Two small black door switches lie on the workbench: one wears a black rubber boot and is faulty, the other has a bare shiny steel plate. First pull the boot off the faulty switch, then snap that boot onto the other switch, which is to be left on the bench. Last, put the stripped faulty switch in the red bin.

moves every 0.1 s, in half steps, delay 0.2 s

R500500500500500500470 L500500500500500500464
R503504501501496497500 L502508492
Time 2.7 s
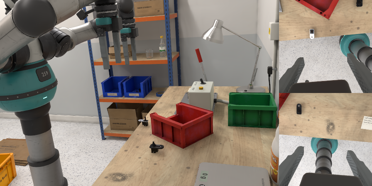C517 R478539466500600499467499405080e445496410 L488553549500600500467500406080e448516597

R504512502502492492500 L507522478
R508524502503484483500 L515542461
R514534503505476475500 L518558444
R517542503506472469500 L521568435e543476471
R518546505506468467500 L522572429e554482461
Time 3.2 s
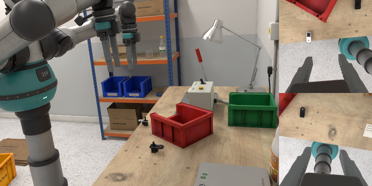C517 R480544467512599502479505402050e444500406 L491562541499600500467500406044e453512595

R516548506507466464500 L524574428499500498500e560488452
R516546506507466464500 L524574428e558494451
R517546508506466467500 L524574428e560500442
R517546508506466467500 L524574428
R516544509507466464500 L524572428499500498500
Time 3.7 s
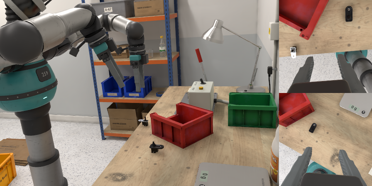C517 R485558469543588519518512402050e438512395 L498584520499600500467500405044e469509581

R514542507507466464500 L524572428
R513544508508466466500 L523574431
R514544510508466466500 L523576434
R513540508506468467500 L518580444e532532433
R510536508505472468500 L513586462498502497500
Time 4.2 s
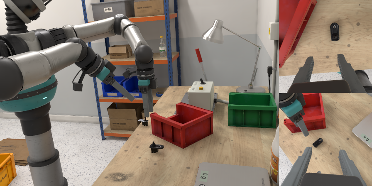C517 R489569471558571540549509413050e427528386 L504602503499600500468500405044e483515560

R506528506505478475500 L508576480
R505520504503484483500 L503554491
R504510502502492492500 L501530497
L500512500
R500500500
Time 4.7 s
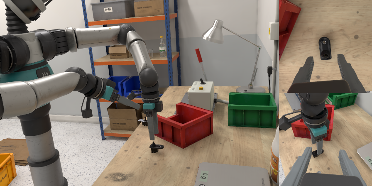C517 R490576473562557553565500424050e419536383 L506619497500600500467500406044e487524551

hold
hold
L498508501
L493524504500498500500
L491534504
L494536502
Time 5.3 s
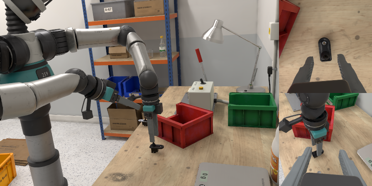C517 R490576473562557553565500424050e419536383 L505623498500600500468500405044e487525551

L498534501
L498530501
L498520501
L500508500
hold
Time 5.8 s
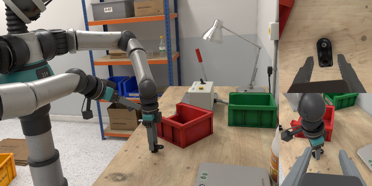C517 R490576473562557553565500424050e419536383 L504630498500600500468500405044e487530549

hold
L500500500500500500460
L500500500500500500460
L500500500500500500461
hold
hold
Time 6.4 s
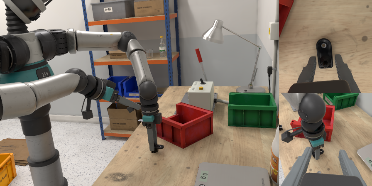C517 R490576473562557553565500424050e419536383 L504631498500600500468500405027e487530549

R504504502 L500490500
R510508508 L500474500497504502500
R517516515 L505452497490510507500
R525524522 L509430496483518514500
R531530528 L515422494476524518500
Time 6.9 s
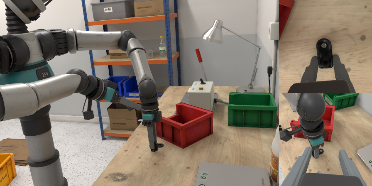C517 R492578474562557553565500424050e421538384 L504627498499600498466497406027e486528552

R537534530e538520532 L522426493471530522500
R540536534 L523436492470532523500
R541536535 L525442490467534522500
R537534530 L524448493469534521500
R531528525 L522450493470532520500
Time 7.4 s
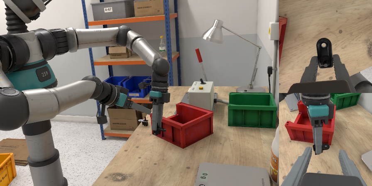C517 R501587482562558553565500424050e431544393 L509607496477594475447467422028e484526559

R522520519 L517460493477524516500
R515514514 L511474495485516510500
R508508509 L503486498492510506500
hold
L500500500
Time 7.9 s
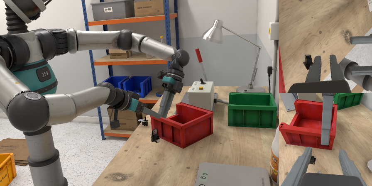C517 R508593488562558553565500424050e436548399 L514596495457582463438443446007e486529553

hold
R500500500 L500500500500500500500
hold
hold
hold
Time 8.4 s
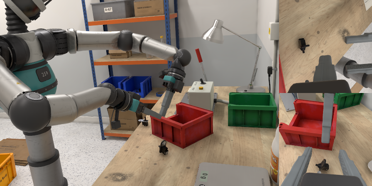C517 R508593488562557553565500424050e436548399 L514596495457582462438443447000e486529553

R492492498496496498500 L500506500501498494540
R482484498491492494500 L499512498503498486540
R469472494487488487500 L498518497505496475540
R458464492482482483500 L498526497505494465535
R453458491478480481500 L497534495505494458500
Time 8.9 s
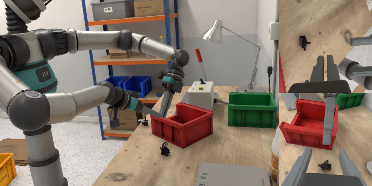C517 R505590488562558553568494427050e435545397 L514598494463585463435448445014e485528557

R452458494478480481500 L497538495506494455500
R451458492478480481500 L497544495506492455500
R453456491478478481500 L497550495506494455500
R456460491479480483500 L497558495506494459500
R459464494480482485500 L499562496505496468500e503520491
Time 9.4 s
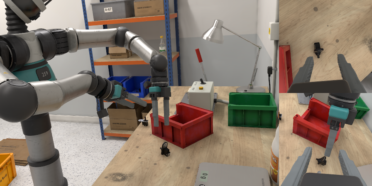C517 R492579485562557553577468445050e431535390 L513608493503595468424481437045e481527566

R468472495485486488500 L501550497503498479500e504520488
R479482497490490492500 L502532499500498490500
R492492498 L500516500499498496500
hold
hold
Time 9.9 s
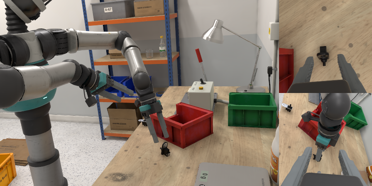C517 R484571484562558553578452461050e429528387 L513621492524593471424499435045e481531564

hold
L506516501
L508534502500502500500
L506542501
L504540502
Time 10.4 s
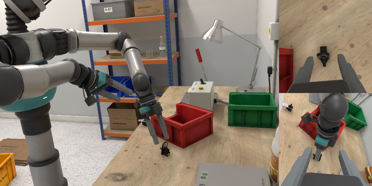C517 R484571484562558553579452461050e429528387 L514624492524593471424500435045e482533563

L503536501
L502528499
L500516500
hold
hold
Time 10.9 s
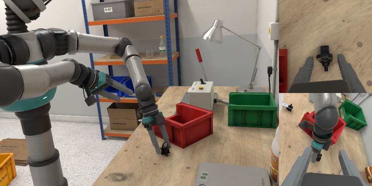C517 R484571484562558553579452461050e429528387 L515633493524593471424500435045e482538561

L500500500
L500500500500500500460
L500500500500500500460
L500500500500500500461
hold
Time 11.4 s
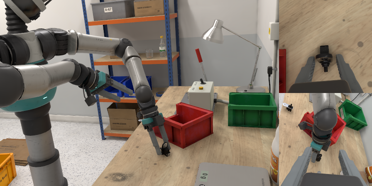C517 R484571484562558554579452461050e429528387 L514633493524593471424500435030e482538561

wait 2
R501500502 L500498500
R506506506 L498482501501502504500
R513512513 L499460506503502512500
R523522520 L497440514507504524500e502464511
R532530526 L495424521507508536500
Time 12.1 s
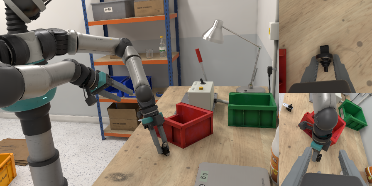C517 R485572485562558553579452461050e430529389 L514630493522593471423498436027e482535561

R540536534 L491420530510510547500
R545538537 L487424535510512554500
R546542539 L486430536509512557500
R545542537 L487434538509512557500
R540538534 L487436538510512554500
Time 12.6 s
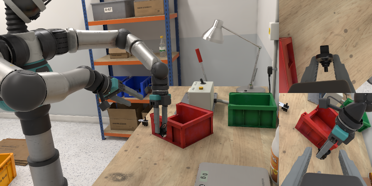C517 R495581493562558554579452461050e440536399 L512611500481596478424472442027e484528560

R533530528 L487442535509512549500e520500433
R525522522 L489452527507510539500e516500438
R516516513 L495466518504506524500
R507508507 L495486511503502512500
hold
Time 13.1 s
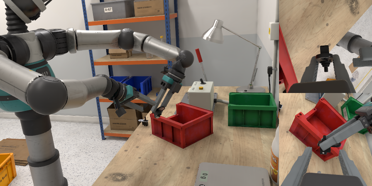C517 R504590501562558554579452461050e445541407 L509595509440579488436444447027e488528545

R500498500
hold
hold
hold
R513514505500502500492
R525528512
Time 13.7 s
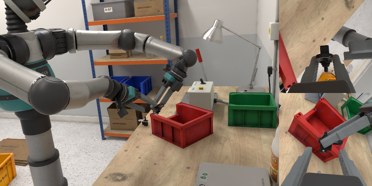C517 R505590502562558553579452461050e445542408 L509594510438577489438443446027e488528544

R527530518500502500500
R526526516
R519518514 L500498500
R513512508
hold
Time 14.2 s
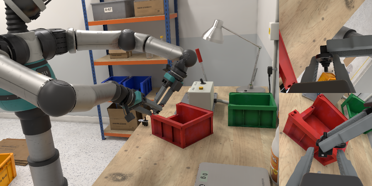C517 R511597506563558553578452460042e448546414 L509594510438578489438443446027e488528545

R501502502
R500500500500502500460
R500500500500502500460
R500498500500500500460
hold
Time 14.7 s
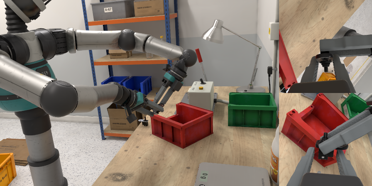C517 R512598506563558552578452459027e448546415 L509594510438578489438443446027e488528545

R500500500
hold
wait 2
L500500500500500500511
hold
hold
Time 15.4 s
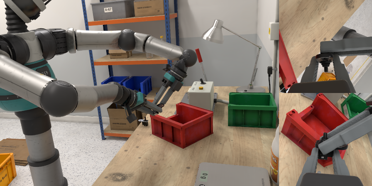C517 R512598506563558552578452460024e448546415 L509594510438577489438443446033e488528545

hold
R498500501508508504500 L503500501496498498500
R497502502521520517500 L503498501489492491500
R494504502532528526500 L504498502484486487500
R495504503535530527500 L504496502484484487500
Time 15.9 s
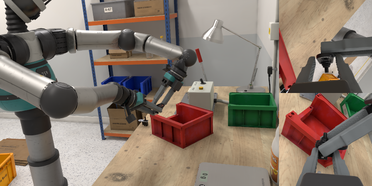C517 R512598507563558552577460451024e447549415 L509594510441579485438443447038e487527549

R495504503535532527500 L503498501482484488500
R495502503535532530500 L502500499481486486500
R495502503527524523500 L500500500486488490500
L500498500494494494500
hold
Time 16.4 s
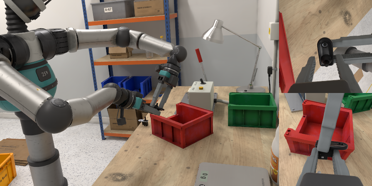C517 R510599508563557552565498424024e442559416 L510593510454581465438442447038e482526564

R500498500500500500500
hold
hold
hold
L498504497
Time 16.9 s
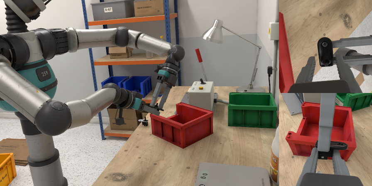C517 R510599508563557552564499423024e442559416 L510593510455582464438442447038e482526565

L495504496500502500463
L496502498
hold
hold
hold
hold
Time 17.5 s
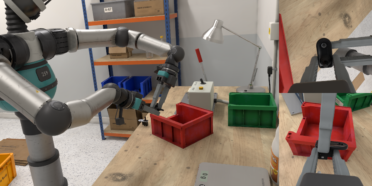C517 R510599508563557552564499423024e442559416 L509594509455582464437442448026e482526565

R499502498 L503496501
R499504498 L505490504
R495510496 L509484506
R493516493 L514478510
R489522491 L518470512
R485530486 L522464514499498498500
R487526487 L521462517
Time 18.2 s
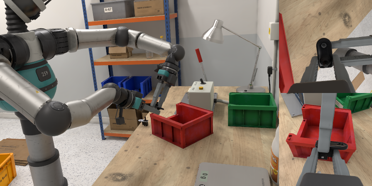C517 R511597508564555553564500423024e441560416 L510592510454582465437442448026e482525564

R494510494 L513474513500502500500
R494502494 L511478519499512498500
R489492491 L507482529497524495500
R481484486 L497500536492538491500e500494500
R476478482 L485518539489548488500e498496508
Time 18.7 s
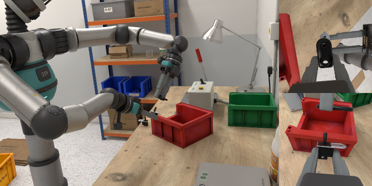C517 R507602505563557552564499423024e439561414 L514584515454582466433443452026e482523564

R475476478 L482528541491554487500
R477478480 L482530541491554487500
R483484485 L482530541489554488500
R490490492 L482530541489554488500
R495496496 L482530541491554487500
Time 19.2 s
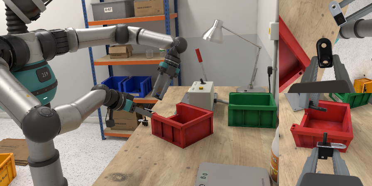C517 R501596500563557552564499423024e436559407 L510589526451585481414449493026e481524567

L485530539491554487500
L485530539489554488500
L484530540489554488500
L484528540489554488500e480498528
L484528537489554488500
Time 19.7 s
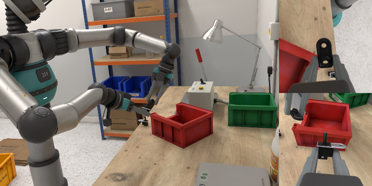C517 R500595499563557552564499423024e435559406 L505599538458591497420464547026e476526574

L487530538489554488500
L487530538489554488500
L487530538488554486500
L484530537488554486500
L484528537489554488500
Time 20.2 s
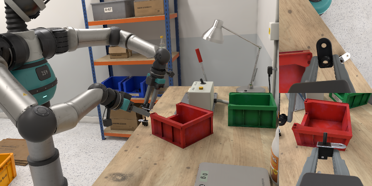C517 R500595500563557552564500423024e435558407 L502606547469595506447478582026e469526582

L486528536489554488500
L487530535489552488500
L486530536489552488500
L486528536489554488500
L486528533488554486500
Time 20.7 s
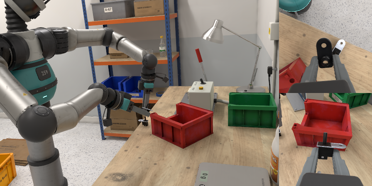C517 R500595499563557552564499423024e435558407 L498614558485599508492491599026e458526591

L487528531491552487500
L487524528492546488500
L490518521493534493500
L495510513495522496500
L498504508
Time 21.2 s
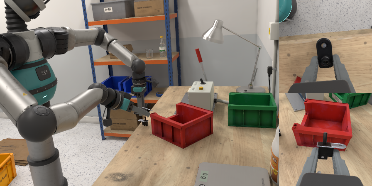C517 R500595499563557552564499423024e435558407 L494622566500600501540499592026e448525597

hold
L500500500500500500500
hold
L502500499
L508502494
L518504488500498500500
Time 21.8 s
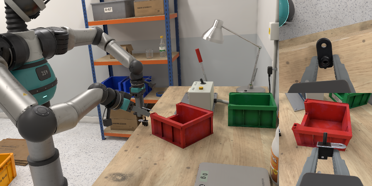C517 R500595499563557552564499423024e435558407 L494622567501600501544499590026e447525598

L522506485
L522506485500498500500
L513508491
L504510499
L500516500
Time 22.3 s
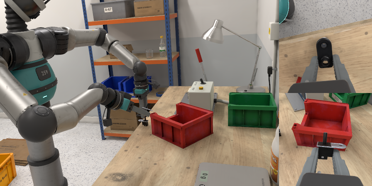C517 R500595499563557552564499423024e435558407 L498624564500600501543499590026e452527595

L500518500
L500518500
L500518500
hold
hold
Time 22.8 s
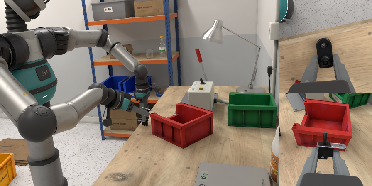C517 R500595499563557552564499423024e435558407 L498628564500600500543499590026e454528594

L500500500
hold
L500502500
L500510500
L500518500
L500522500
L500530500
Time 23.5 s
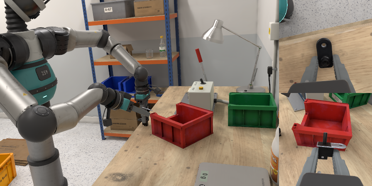C517 R500595499563557552564499423024e435558407 L499630564500600501543499590026e455529593

L500530500
hold
hold
L498510501
L498496501
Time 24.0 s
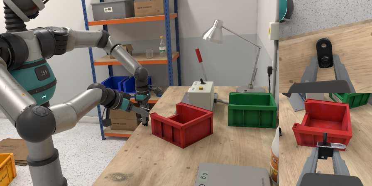C517 R500595499563557552564499423024e435558407 L499630564500600501542499591026e455529593

L498494501
hold
L502504499
L502514499
L498522501
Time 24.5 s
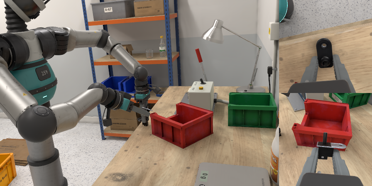C517 R500595499563557552564499423024e435558407 L499629564501600500543499590026e455529593

L498528501
hold
L500526500
hold
hold
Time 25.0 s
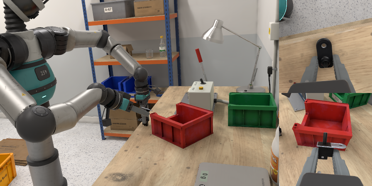C517 R500595499563557552564499423024e435558407 L499630564501600500542499591026e455529593

L499514498
L499502498501502502518
L497500499
hold
L500498500
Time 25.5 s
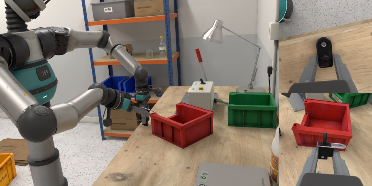C517 R500595500563557552564499423024e435558407 L499630564501600501543499590040e455529593

hold
hold
hold
hold
L500488500501490502500
L500474500503478505500
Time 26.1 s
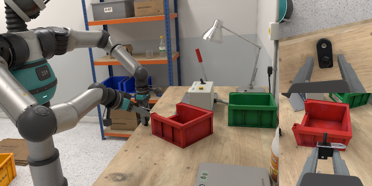C517 R500595499563557552564499423024e435558407 L499630564501600501543499590044e455529593

L498460497506464508500
L498450494508454512500
L498448487509448513500
L498452479512448514500
L500456471512446514500
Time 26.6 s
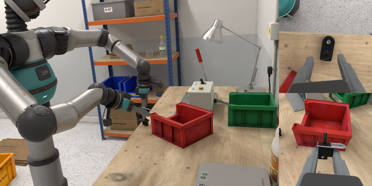C517 R500595499563557552564499423024e435558407 L498619563491599505509496599044e456527593

L501460466509446513500e533492478
L502464460509446513500e534492475
L503468454512446514500
L502472453512444514500
L504472452509446513500
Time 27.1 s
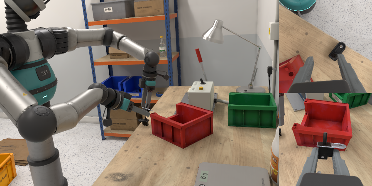C517 R500595500563557552564499423024e435558407 L498608553474596507461483591044e464526587

L502470450509446513500
L503472447512446514500
L504472449512446514500
L504470449509446513500
L504472449509446513500
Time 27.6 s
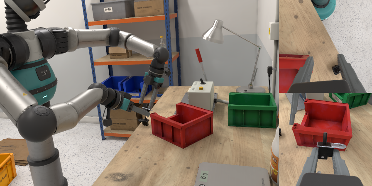C517 R500595499563557552564499423024e435558407 L500600539460592499425468558044e472527578

L506472448511446512500
L506472448511446512500e515490480
L506472448509444513500
L506472448509446513500
L506472448509446513500
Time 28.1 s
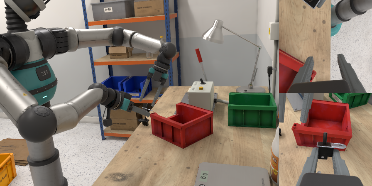C517 R500595499563557552564499423024e435558407 L501592525453587485412454510044e477525573

L507470447511446512500
L509470448512446514500
L508472451509448513500
L507476454508452512500e504488495
L505482468506464508500e502488499
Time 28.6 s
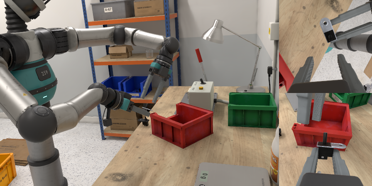C517 R500595499563557552564499423024e435558407 L503584510454583469425445463044e479524570

L503490479503478505500
L500496490502488503500
hold
hold
hold
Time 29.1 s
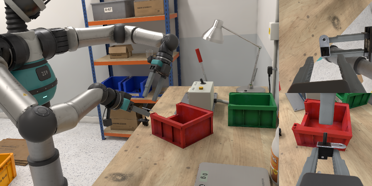C517 R500595499563557552564499423024e435558407 L504581505456582463437443447044e479522569

L494516494498502501494
L485532488499502503500
L482536483
L483532485
L485526488
L491518494
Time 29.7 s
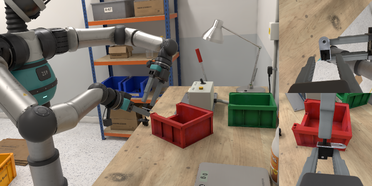C517 R500595499563557552564499423024e435558407 L501587502455581463437442448038e480526568

hold
L499502498
L500500500500500500462
L500500500
hold
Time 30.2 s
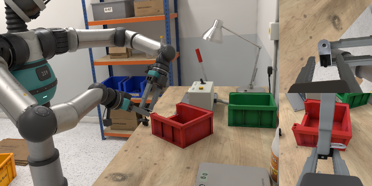C517 R500595499563557552564499423024e435558407 L499590501455581463437442448038e480527568

hold
hold
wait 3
R500500500500500500517
hold
hold
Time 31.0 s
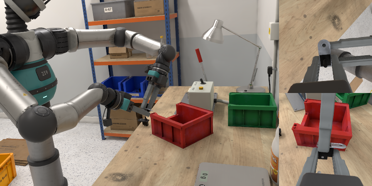C517 R500595499563557552564499423024e435558407 L499590501455581463437442448021e480527568

hold
hold
hold
R494494494 L505494504
R484486487 L511486509502500499500
R472472476 L523484520504498495500
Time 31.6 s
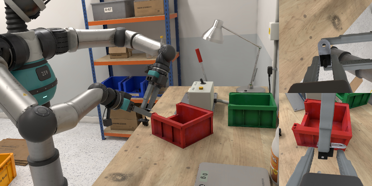C517 R500595499563557552564499423041e435558406 L499590501455581464437442448021e480526568

R458458466 L538492532509496489500
R451450460 L551504543514496485500
R451446460 L559514552520496479500e502484499
R458454466 L566520559522496475500e502482499
R470466477 L570522561524494474500
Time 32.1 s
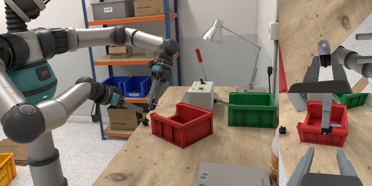C517 R490585491563557552564499423041e428552395 L509589510463588469434452442021e480524569

R485480488 L570522561522494475500
R495492496 L570522561522494475500
L569520559522496475500
L564518556522496475500
L553514546517496479500
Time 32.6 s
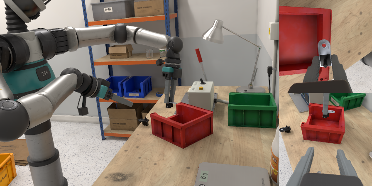C517 R484578487563557552564500423041e426549391 L528595526486598488430481431021e481522567

L537510533513496487500
L522506519509498492500
L509502506
hold
R500500500
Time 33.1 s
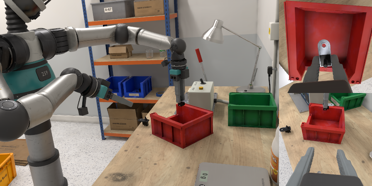C517 R484578487563557552564500423041e426549391 L539598536500600501431500428021e481523566

L500500500
L499508498
L496524498
L492548496e503512493
L491570494
L491582494
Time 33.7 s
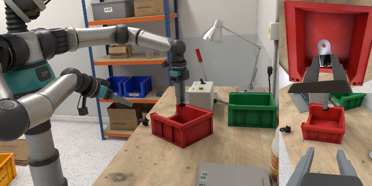C517 R484578487563557552564500423041e426549391 L538602535500600500431500428021e482525565

L495586496
L499574498
L499554498
L500536500
L500528500
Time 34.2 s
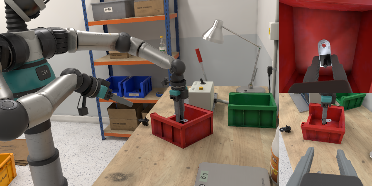C517 R484578486563557552564500423041e425548391 L537623534499600500431500428021e483535560

L500518500
hold
hold
L500500500
hold
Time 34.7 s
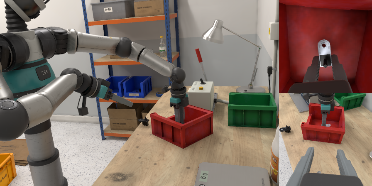C517 R484578486563557552564500423041e425548391 L537628534500600500431500428021e483537558

L500500500500500500524
hold
hold
hold
hold
hold
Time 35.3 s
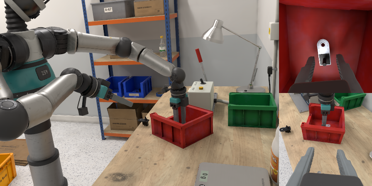C517 R484578486563557552564500423041e425548391 L537628534500600500431500428045e483537558

L500492500
L500476500
L500452500e501468516
L500428500
L500414500
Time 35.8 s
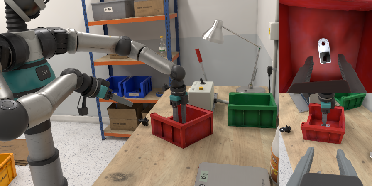C517 R484578487563557552564500423041e425548391 L537623534500600500431500428045e483533560

L500408500
L500408500
L500414500
L500428500e497466509
L500448500
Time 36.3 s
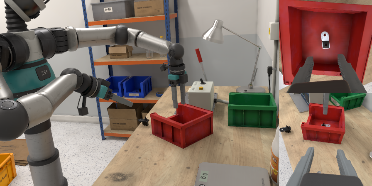C517 R484578487563557552564500423041e425548391 L537598534500600501431501428045e481522567

L500472500
L500490500
hold
hold
hold
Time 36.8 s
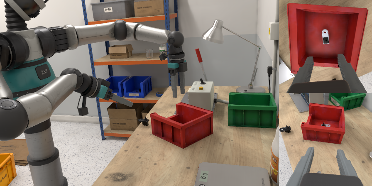C517 R484578487563557552564500423041e425548391 L537590534500600501431500428045e480519568

hold
hold
hold
hold
hold
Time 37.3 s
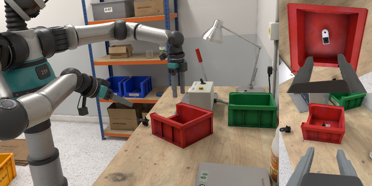C517 R484578486563557552564500423041e425548391 L537591534500600501431500428045e480519568

hold
hold
hold
hold
hold
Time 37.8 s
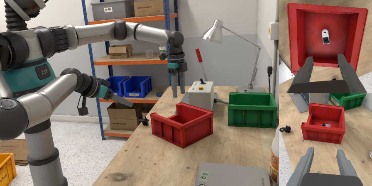C517 R484578486563557552564500423041e425548391 L537591534500600501431500428045e480519568

done
